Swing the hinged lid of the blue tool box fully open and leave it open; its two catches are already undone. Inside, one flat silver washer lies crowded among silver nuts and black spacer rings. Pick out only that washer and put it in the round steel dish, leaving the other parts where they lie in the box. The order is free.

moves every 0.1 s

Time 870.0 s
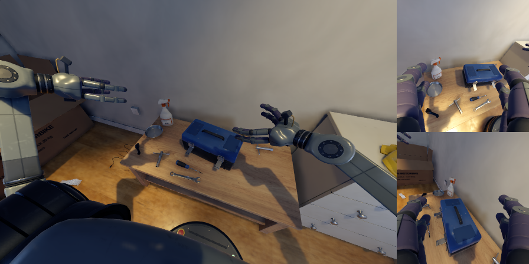C546 R557597357445531578576479562151t522413676i522587676m478587676r478413676e640586210 L409575380563547562575484436152t522588676i522412676m478412676r478588676e385616265

hold
R500502500 L500502500
R500509500e500509500 L500509500e500509500
R500517500e500518500 L500517500e500518500
R500524500e500523500 L500523500e501523499
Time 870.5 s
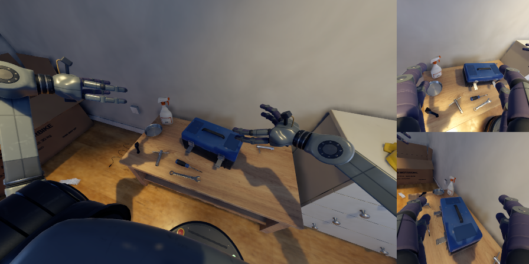C546 R557598357445531578576479562151t522413676i522587676m478587676r478413676e640586211 L409575380563547562575484436152t522588676i522412676m478412676r478588676e385617264

R500525500e499522499 L500525500e502523498
R500523500e500521500 L500523500e501521498
R500521500e500520500 L500520500e500520500
R500519500e500520500 L500519500e500520501
R500518499e500519500 L500518500e499519501
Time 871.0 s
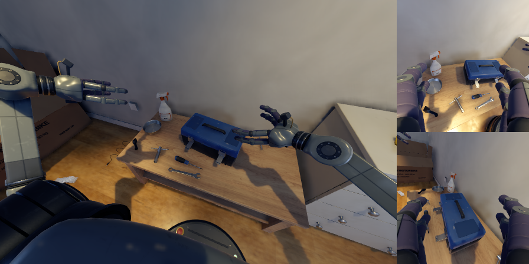C546 R557599357445531578576479562151t522413676i522587676m478587676r478413676e640585210 L409576380563547562575484436152t522588676i522412676m478412676r478588676e386616264

R500512499e501517501 L500513500e497517503
R500505500
hold
hold
hold
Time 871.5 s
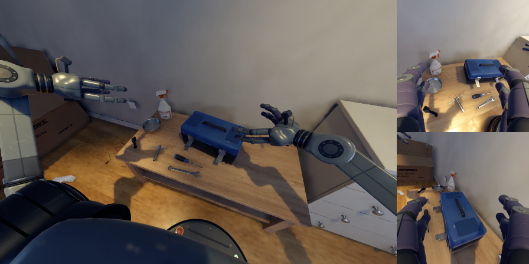C546 R557597357445531578576479562151t522413676i522587676m478587676r478413676e640586211 L409575380563547562575484436152t522588676i522412676m478412676r478588676e385616265

hold
hold
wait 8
L510508498498500499500t500495500i500505500m500505500r500495500
L520517495497499497500t500488500i500512500m500512500r500488500
L529524493496499496500t500488500i500512500m500512500r500488500
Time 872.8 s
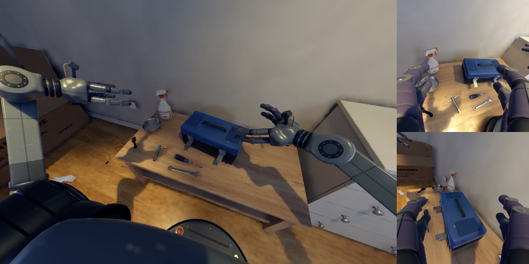C546 R557597357445531578576479562151t522413676i522587676m478587676r478413676e640586210 L415580379564547561575480437140t522579676i522421676m478421676r478579676e387619262

L535529492494500496500t500491500i500511500m500511500r500489500
L539533491493500495500t500494500i500511500m500511500r500489500
L541535490493500494500t500495500i500511500m500511500r500489500
L542535490494500494500t500495500i500511500m500511500r500489500
L542535490493499495500t500493500i500511500m500511500r500489500
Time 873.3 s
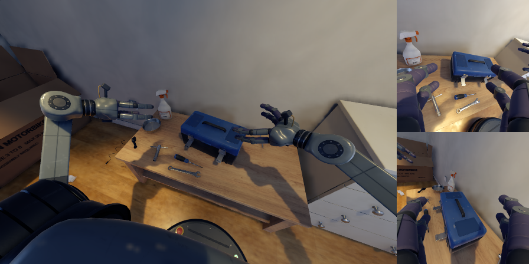C546 R557597357445531578576479562151t522413676i522587676m478587676r478413676e640586211 L437598374568548555573465441113t522569676i522437676m478437676r478563676e396626252

L542535490493499495500t500492500i500511500m500511500r500489500e520512481
L542535491493500494500t500492500i500511500m500511500r500489500e521511482
L542535491493500494500t500492500i500512500m500512500r500488500e520509482
L542535490493500495500t500491500i500512496m500512496r500488496e519507482
L541535490493500495500t500491500i500512490m500512490r500488490e519507482
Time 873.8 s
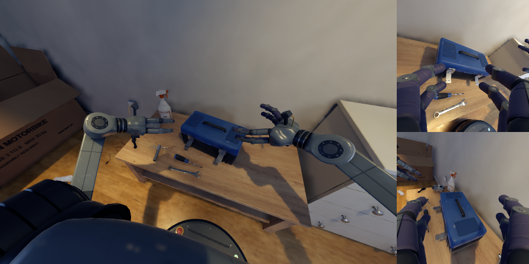C546 R557597357445531578576479562151t522413676i522587676m478587676r478413676e640586210 L461618369572548550569451447082t522556676i522455674m478455674r478545674e407632241

L541535490493500494500t500491500i500512483m500512483r500488483e519506483
L542535490493499494500t500490498i500511484m500511484r500489484e519506484
L542535490493499495500t500489490i500510489m500510489r500490489e519505486
L541535490493500495500t500488485i500510495m500510495r500490495e519505488
L541535490493500494500t500488483i500508499m500508499r500492499e520504489
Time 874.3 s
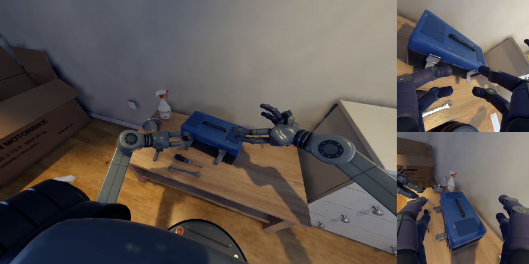C546 R557597357445531578576479562151t522413676i522587676m478587676r478413676e640586211 L484637363577546544564437456047t522538665i522472656m478472656r478528656e418635233

L541535490493499494500t500489489e521504489
L542535491493499495500t500491494i500503500m500503500r500497500e521504491
L540536492494499495500t500493498e521504494
L536536495495500495500t500501501e520504496
L526536501496500497500t500500499i500504498m500504498r500496498e516504502
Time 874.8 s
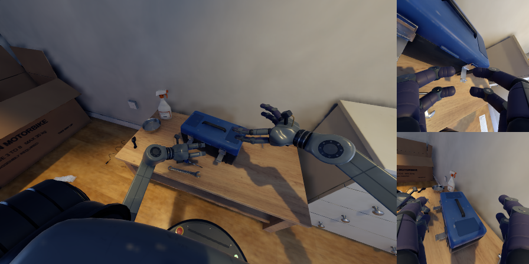C546 R557597357445531578576479562151t522413676i522587676m478587676r478413676e640586211 L505657359581543540557426464033t522528657i522476656m478476656r478524656e429637229

L516532506t500497500i500501500m500501500r500499500e511504507
L508524507t500496498i500503499m500503499r500497499e507503506
L503516506t500496500i500498501m500498501r500502501
L501508503
L500504501
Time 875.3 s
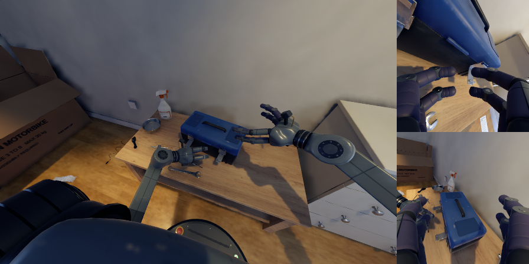C546 R557597357445531578576479562151t522413676i522587676m478587676r478413676e640586210 L509667362581544540557426465028t522524656i522477656m478477656r478523656e433639232

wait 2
L500500500
hold
L500500501
L504501508
L508503516
L511504521
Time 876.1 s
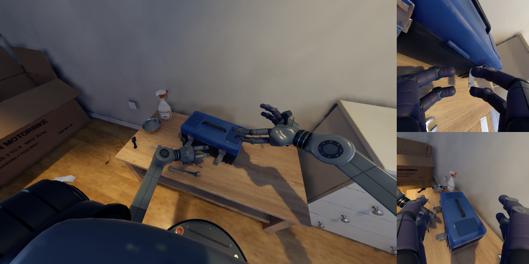C546 R557597357445531578576479562151t522413676i522587676m478587676r478413676e640586211 L510667365581544540557426465028t522524656i522476656m478476656r478524656e434640236

L512503522e510506523
L510502518
L507501513
L504500508
L503498505
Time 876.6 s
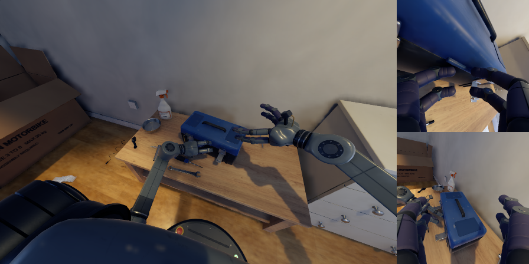C546 R557597357445531578576479562151t522413676i522587676m478587676r478413676e640586210 L515669375581544540557426465028t522524656i522477656m478476656r478524656e437642245

L501497502
L501494502500500500500
L502489501498498499500
L503482502497496499500
L504474503495494499500e506501500
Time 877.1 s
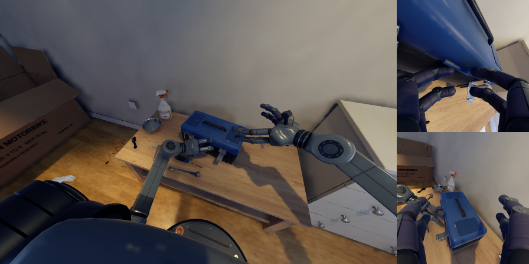C546 R557597357445531578576479562151t522413676i522587676m478587676r478413676e640586210 L516665375580544541558424469031t522524656i522474657m478476656r478524656e437642245

L506468504494493498500e510501502
L507465506492491497500i500503499e511501505
L509463509491490497500i500504499e514502509
L510463511491490497500e517502514
L511464513490489497500i500505499e520502518
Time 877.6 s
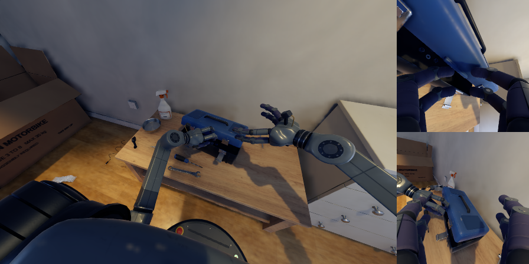C546 R557597357445531578576479562151t522413676i522587676m478587676r478413676e640586210 L520647379574547547557418491030t522524656i522475656m478476656r478524656e444643249

L513466516489488498500e524501522
L514468518489488499500e527500526
L514469519489487500500e528498530
L515472521488486501500e519496538
L516474523487487502500e506493549
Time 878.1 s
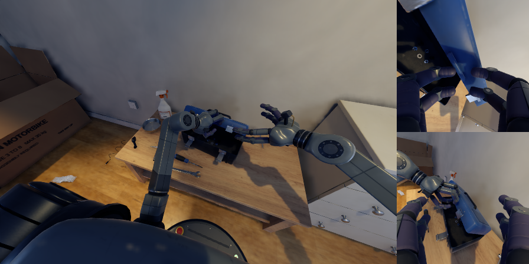C546 R557597357445531578576479562151t522413676i522587676m478587676r478413676e640586211 L526630390563557553554419523027t522524656i522477656m478476656r478524656e457642264

L516477525487488502500e500489557
L517479528487488502500e499484560
L518481530487488503500e501479562
L518483531488489502500i500501500e501474559
L518486531489490501500i500499500e501471554
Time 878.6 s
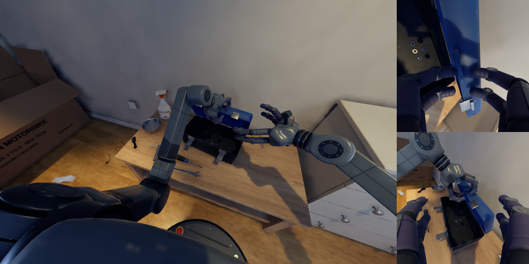C546 R557597357445531578576479562151t522413676i522587676m478587676r478413676e640586210 L535621403550571550549429551026t522524656i522478655m478476656r478524656e457632296

L517489531491492500500e499470547
L517493531494494499500e497472539
L516497531498495497500i500499500e493477530
L515500530502497495500e490481522
L514502527503498495500i500499500e489483518
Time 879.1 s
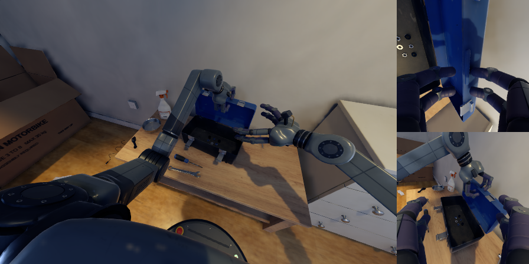C546 R557597357445531578576479562151t522413676i522587676m478587676r478413676e640586210 L544617422545575549539434565028t522524656i522477656m478476656r478524656e455617317

L513504524503499495500e490484517
L512506521503500496500e492486514
L511506518503500497500e495487512
L510506515e497488510
L508505513t500498499e501491507
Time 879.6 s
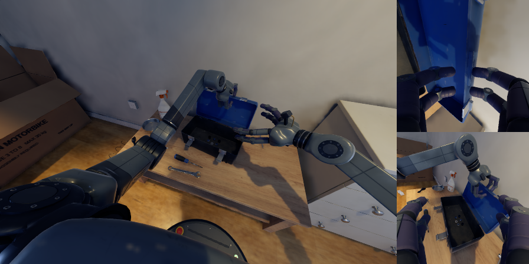C546 R557597357445531578576479562151t522413676i522587676m478587676r478413676e640586210 L550618433547571553535430563029t522525657i522477656m478476656r478524656e452608325

L506504510e502493505
L505503507e500493505
L504500505e500493505
L504498503499501500500e501491506
L503495502
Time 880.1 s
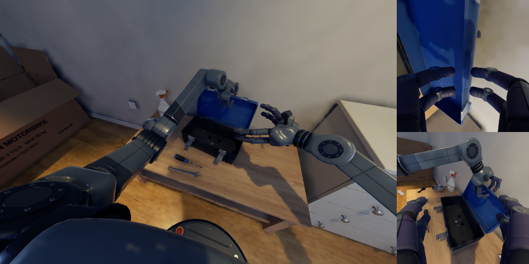C546 R557597357445531578576479562151t522413676i522587676m478587676r478413676e640586210 L553619439548571552535430563027t522523656i522477656m478476656r478524656e453603329

L501493500500500500500t500501500
hold
L500498500
hold
hold
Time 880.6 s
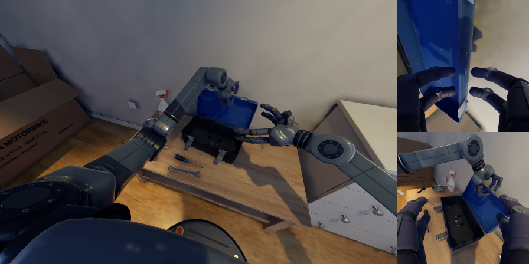C546 R557597357445531578576479562151t522413676i522587676m478587676r478413676e640586210 L554617439548571552535431563028t522524656i522477656m478476656r478524656e453602329

L496496492t500504500i500495500m500496500r500504500
L491492483t500511503i500487505m500487505r500513505
L485492474501503502500t500514511i500479519m500479519r500521519
L481496467502508505500t500518519i500485517m500485517r500515517
L480505462503515511500
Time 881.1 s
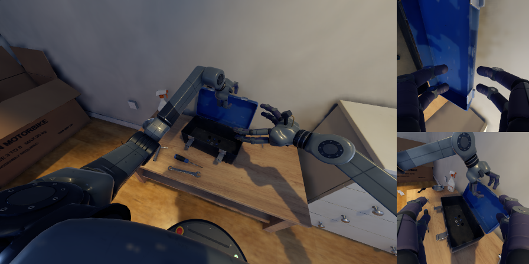C546 R557597357445531578576479562151t522413676i522587676m478587676r478413676e640586210 L548615428548571551540430559063t522539667i522457671m478457672r478543672e444607327

L480513460504521515500t500507509i500496505m500496505r500504505e470507492
L482519463505525517500t500503503e473504493
L484523467506526518500t500501500m500497502r500503502e475501495
L487527472506525518500e480498497
L490530476505525517500e485497498
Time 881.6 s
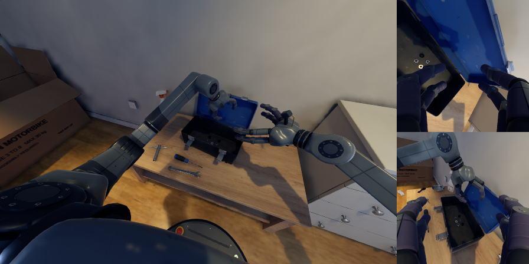C546 R557597357445531578576479562151t522413676i522587676m478587676r478413676e640586211 L539623410545580541576442530074t522547676i522453676m478453676r478547676e429608323

L493532481505525517500e490496500
L494536486506525517500e495497501
L498539491506525517500e501497503
L501542496506524517500e507497504
L504545500506524517500e513498505
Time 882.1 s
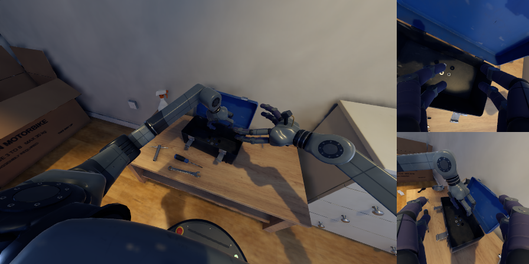C546 R557597357445531578576479562151t522413676i522587676m478587676r478413676e640586211 L536643402534589532594470483074t522546676i522453676m478453676r478547676e428607324

L505549503506523516500
L503551503504516511500
L499551501502508505500
L497547499
L497539498
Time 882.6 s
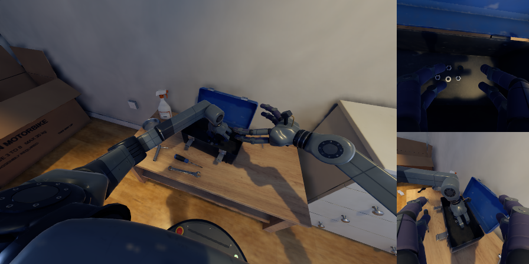C546 R557597357445531578576479562151t522413676i522587676m478587676r478413676e640586210 L537673403524593529589492454074t522546676i522453676m478453676r478547676e433609323

L498527498
L499517499
L500508500
L500504499
hold
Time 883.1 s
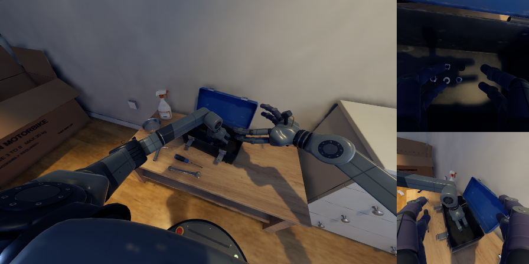C546 R557597357445531578576479562151t522413676i522587676m478587676r478413676e640586210 L536682402524592530589491455074t522546676i522453676m478453676r478547676e433611322

hold
L500500500
hold
L500501501
L502506502500500501500e507504498
L504512504
L504514502
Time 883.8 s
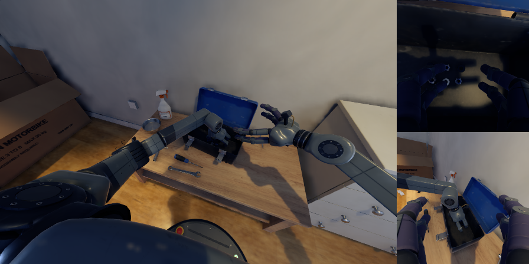C546 R557597357445531578576479562151t522413676i522587676m478587676r478413676e640586211 L537685403523593530589492455074t522546676i522453676m478453676r478547676e436612321

L501511501
L500508499
L499505500
L498504498
L495503496
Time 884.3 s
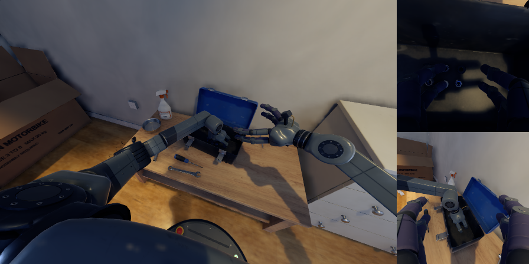C546 R557597357445531578576479562151t522413676i522587676m478587676r478413676e640586211 L537688403523592530589492455074t522546676i522453676m478454676r478547676e437613321

L492503493
L490503492m500499500
L490503492500500500500m500498500
L492502493
L495498496
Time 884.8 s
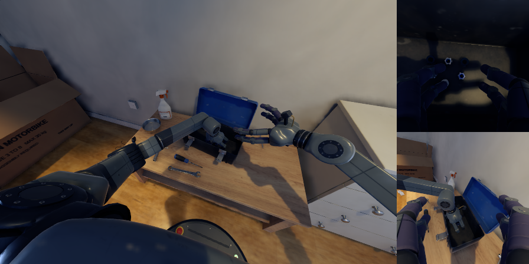C546 R557597357445531578576479562151t522413676i522587676m478587676r478413676e640586211 L533689400523592531589493454074t522546676i522453676m478455675r478547676e431613319

L497495499m500497501
L499495500
Lm500500501
Lm500501500
hold
Lt500495494i500504495m500504496r500496495
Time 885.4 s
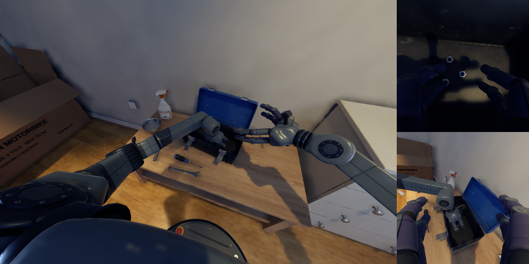C546 R557597357445531578576479562151t522413676i522587676m478587676r478413676e640586210 L533687399523592530589493454074t522546676i522453676m478453676r478547676e430613319

L498499502t500490488i500512482m500512482r500488481
L495500505501500501500t500488481i500512480m500512480r500488480
L491503508501499502500t500489486i500510486m500510485r500490486
L488507510501498503500t500493492i500510495m500510494r500490495
L486510512502498504500t500496498i500509499m500510499r500491499
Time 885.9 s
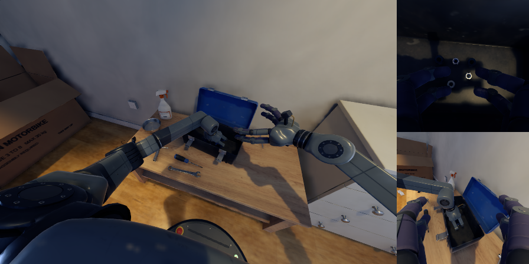C546 R557597357445531578576479562151t522413676i522587676m478587676r478413676e640586210 L529688402520593532590496456043t522531657i522469657m478469657r478531657e430612320

L487510511502499504500t500498499i500506499m500506499r500494499
L490508508t500496500i500504500m500504500r500496500
L493506506501499501500t500498501i500501500m500501500r500499500
L496505503t500499499i500506498m500506498r500494498
L499505501t500497500i500501500m500501500r500499500
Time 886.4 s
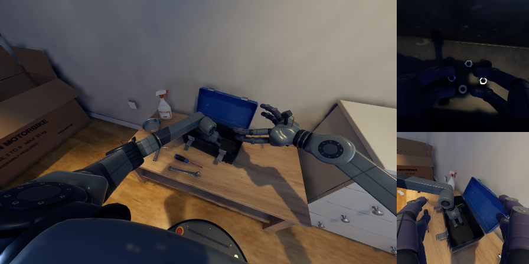C546 R557597357445531578576479562151t522413676i522587676m478587676r478413676e640586210 L524693407516593534590500457032t522527656i522477656m478477656r478523656e431612320

L500504500t500497498i500504498m500504498r500496498
L500502500t500497500i500498501m500498501r500502501
hold
hold
hold
L500503499t500492500i500509500m500505500r500491500
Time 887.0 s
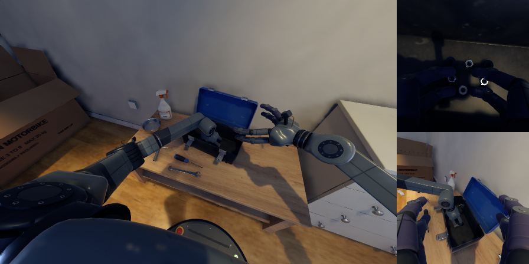C546 R557597357445531578576479562151t522413676i522587676m478587676r478413676e640586210 L524694407516593534590500457028t522524656i522477656m478477656r478523656e431612320

L501505499t500489500i500510500m500510500r500490500
L501504500t500497499i500505498m500505498r500496498
Lt500495496i500510494m500511495r500491495
Lt500491494i500515491m500517491r500485491
Lt500489494i500515491m500518490r500482490
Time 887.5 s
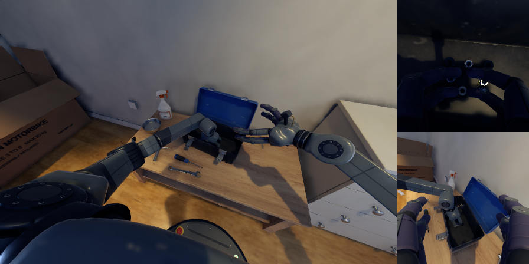C546 R557597357445531578576479562151t522413676i522587676m478587676r478413676e640586211 L524695407516593534590500457008t522515653i522488653m478483654r478517654e431612320

Lt500493497i500510495
Lt500498500i500504499m500516492r500484492
L499499500t500502501i500499501m500511495r500490495
L499494500t500506502i500493503m500505498r500495498
L500486500500500500500t500507503i500490504m500502499r500499499
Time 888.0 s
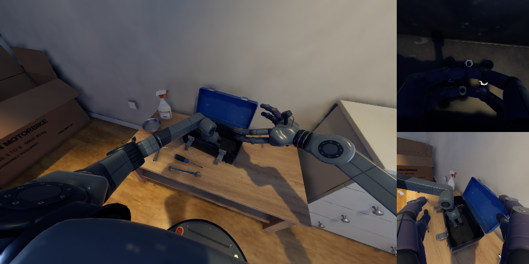C546 R557597357445531578576479562151t522413676i522587676m478587676r478413676e640586210 L524694407516593534590500457000t522511652i522494651m478483655r478517655e431612320

L501478500t500504502i500494503m500504499r500497499
L500472500t500498500i500502499m500509496r500492496e495496503
L499470500t500493496i500510494m500514492r500486492
L500481500t500492495i500511493m500515491r500484491
L501493500t500495497i500507496r500485491
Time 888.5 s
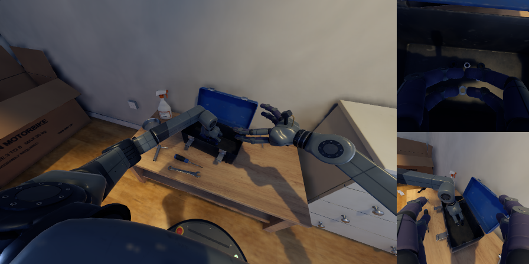C546 R557597357445531578576479562151t522413676i522587676m478587676r478413676e640586211 L524681407516593534590500457000t522510651i522494649m478484655r478517655e428609322

Lt500498500i500503500m500514492r500485492
Lt500502502i500498502m500509495r500490495
L499498501t500505503i500493504m500504498r500496498
L494487502501499500500t500506503i500491504m500501499r500498499
L489474504502499500500t500504502i500494503m500503499r500497499
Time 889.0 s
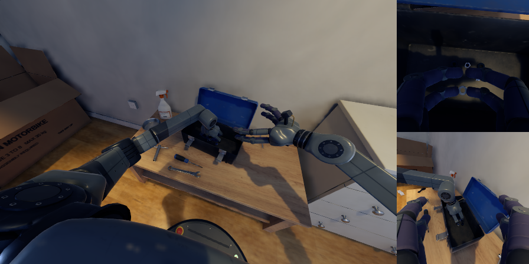C546 R557597357445531578576479562151t522413676i522587676m478587676r478413676e640586210 L523679407516593534591500458006t522514654i522489653m478484655r478517655e427609322

L484462505503499500500t500499499i500502499m500508496r500492496
L479456506503498500500t500494496i500509495m500513493r500487493
L472458510505497500500t500493496i500510494m500514492r500486492
L465465512506497500500i500507496e471488495
L457478513507496500500i500503499e468491489
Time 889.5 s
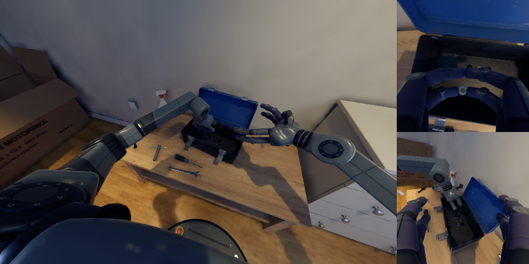C546 R557597357445531578576479562151t522413676i522587676m478587676r478413676e640586210 L510658412514589543592504461000t522510651i522494650m478484655r478517655e413602322

L451489515509495500500t500502501i500497502m500509495r500491495
L449496516510495501500t500506503i500492504m500503498r500497498
L449498517510495501500t500506503i500491504m500501499r500498499
L449498517509495500500t500502501i500497501m500506497r500494497
L449498516509495500500t500496498i500505497m500510494r500490494
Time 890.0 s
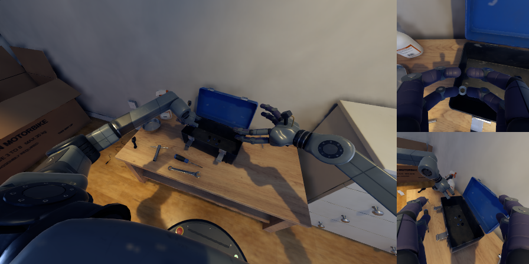C546 R557598357445531578576479562151t522413676i522587676m478587676r478413676e640586210 L482654421509580559595510472010t522515654i522487654m478483655r478517655e395595313

L449498516510496500500t500493496i500511494m500515492r500485492
L449499517509496500500t500494497
L450502518505496499500i500505498
L450505520502496499500t500500501i500501500m500512493r500488493
L451508522497497499500t500503502i500495503m500507497r500493497
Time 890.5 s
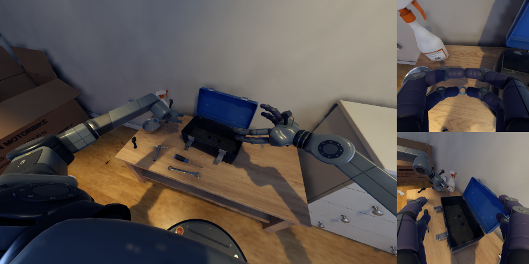C546 R557597357445531578576479562151t522413676i522587676m478587676r478413676e640586210 L454654431505573569597512480000t522510652i522494650m478484655r478517655e383587306

L453510524494498499500t500507503i500491504m500501499r500499499
L453511525493499498500t500506503i500491504
L453513524492499498500t500501500i500498501m500505497r500495497
L453512525492499498500t500495498i500506497m500510495r500490495
L453512525492498498500t500491495i500512493m500515491r500485491
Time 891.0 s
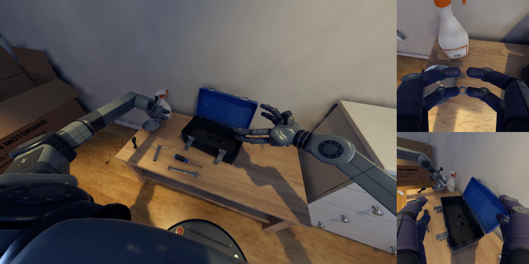C546 R557597357445531578576479562151t522413676i522587676m478587676r478413676e640586210 L428661444506581558598506482007t522514654i522488653m478483655r478517655e385588309

L454516524492498498500m500516491r500484491
L458521521493499498500t500497498i500506497m500515492r500485492
L467525516495499499500t500500501i500501500m500513493r500487493
L476526511496499500500t500504502i500496503m500507497r500493497
L486521506t500507504i500491505m500501500r500498500
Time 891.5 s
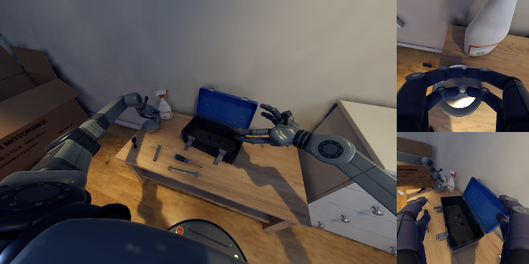C546 R557598357445531578576479562151t522413676i522587676m478587676r478413676e640586210 L408673453508588547599500483000t522511652i522493651m478484655r478517655e399592319

L492515502499499501500t500506503
L496509500t500501500i500498501m500506497r500494497
L499504501t500495497i500506496m500510494r500490494
Lt500493496i500510494m500514492r500487492
L500500500500500500500r500486492
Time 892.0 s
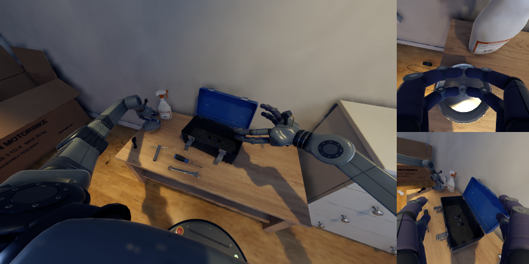C546 R557598357445531578576479562151t522413676i522587676m478587676r478413676e640586210 L406677454507588546599500484000t522511652i522492651m478483655r478517656e402593321

Li500504498
Lt500500501i500500501m500511494r500489494
Lt500504502i500495503m500506497r500494497
L501506499t500507503i500491505m500501499r500499499
L502516497t500505502m500502499r500498499
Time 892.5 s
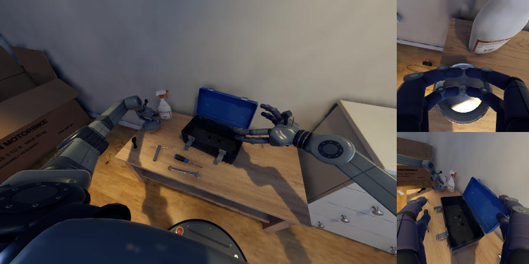C546 R557597357445531578576479562151t522413676i522587676m478587676r478413676e640586211 L406679454507588546599500484008t522515654i522488653m478483655r478517656e403593321

L502523497t500500501i500499500m500506497r500494497
L501525499t500495497i500507496m500511494r500489494
L501520500t500492496i500512493m500515492r500485492
L500514500i500509495
L499508500t500498499i500504498m500514492r500486492
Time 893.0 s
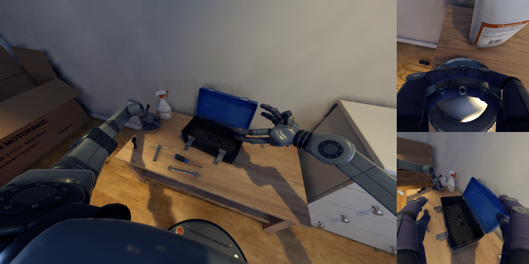C546 R557598357445531578576479562151t522413676i522587676m478587676r478413676e640586210 L406689453507588546599500484000t522510651i522494650m478484655r478517656e409596323

L500505500t500501501i500499501m500511494r500489494
Lt500505502i500494503m500505497r500495497
L500500500t500506503i500491505m500501499r500499499
Lt500504502i500494503m500504498r500496498
Lt500498499i500502499m500508496r500491495
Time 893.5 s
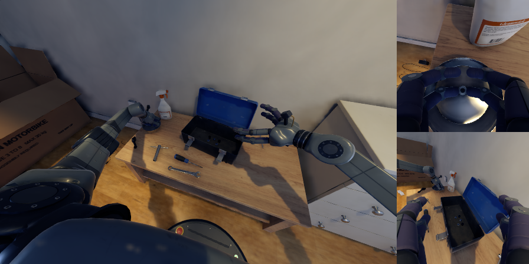C546 R557597357445531578576479562151t522413676i522587676m478587676r478413676e640586210 L406691453507588546599500484009t522515654i522487654m478484655r478517655e410596323

Lt500494497i500508495m500512494r500488493
L500501500t500497498i500505497m500510495r500490495
Lt500505501i500495501m500502498r500498498
Lt500511504i500486505m500495500r500505500
L500498500t500511504i500485505m500493501r500507501
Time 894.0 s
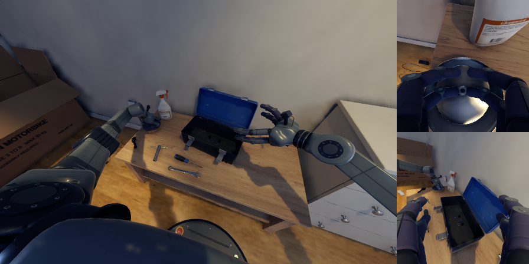C546 R557598357445531578576479562151t522413676i522587676m478587676r478413676e640586210 L406691453507588546599500484015t522519655i522484654m478482655r478518655e410596324

L500492500t500507502m500492501r500508501
L500486499m500496501r500504501
L500478499
L500471500
L500476500
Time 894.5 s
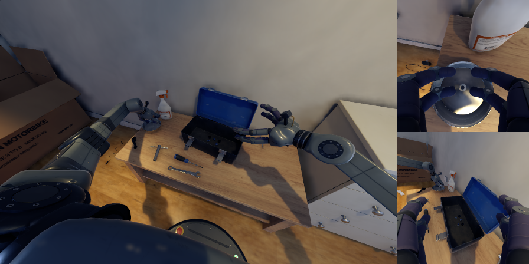C546 R557597357445531578576479562151t522413676i522587676m478587676r478413676e640586210 L406680453507588547599501484028t522524656i522477656m478476656r478524656e403594321

L500490500
L500499500
hold
L500499500t500501500i500499500m500499500
L501487496502499501500t500509500i500490500m500491500r500509500e487501490
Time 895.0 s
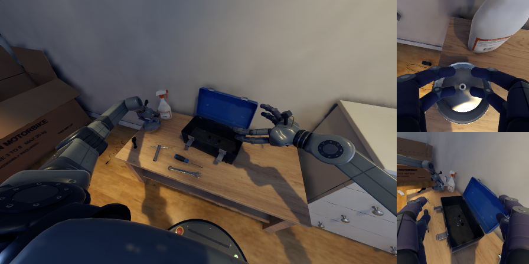C546 R557598357445531578576479562151t522413676i522587676m478587676r478413676e640586210 L406679453507588546599500484029t522524656i522476656m478476656r478524656e402593320

L502472491504498502500t500513507i500482512m500483512r500517512
L502467485507497503500t500519518i500476520m500476520r500524520
L504471479509497505500t500526519i500479516m500478516r500522516
L507477476509497505500t500523512i500485507m500485507r500515507
L507476475510496506500i500488503m500488503r500512503
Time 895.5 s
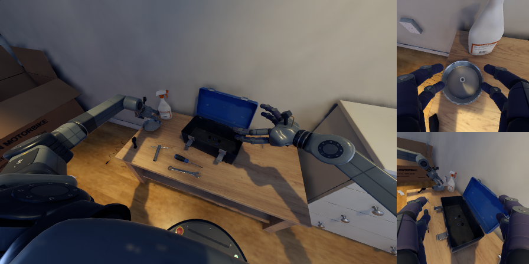C546 R557598357445531578576479562151t522413676i522587676m478587676r478413676e640586210 L408663444496580560599511491090t522557676i522448674m478447674r478553675e383586307

L507473471512495507500r500508501
L508472470512496506500
L508476474510497505500
L506483483507497504500r500501500
L503493493503498502500
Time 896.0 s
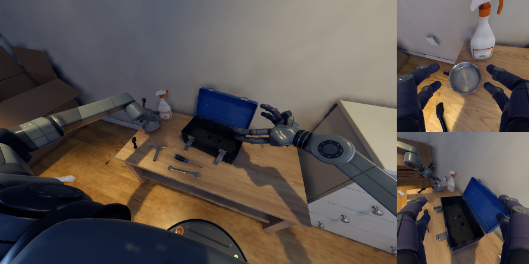C546 R557597357445531578576479562151t522413676i522587676m478587676r478413676e640586211 L411651432485567573598522500100t522560676i522440676m478440676r478559676e371571297

hold
L500500500
hold
hold
hold
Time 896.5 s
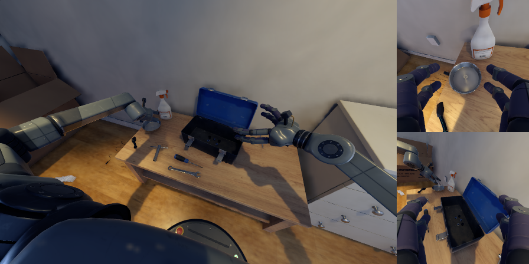C546 R557598357445531578576479562151t522413676i522587676m478587676r478413676e640586210 L411650431484567573598522501100t522560676i522440676m478440676r478560676e371571297

hold
hold
hold
L500500500
hold
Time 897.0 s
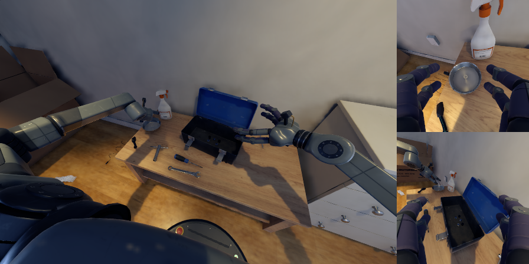C546 R557598357445531578576479562151t522413676i522587676m478587676r478413676e640586210 L411650431484567573598522501100t522560676i522440676m478440676r478560676e371571297

done
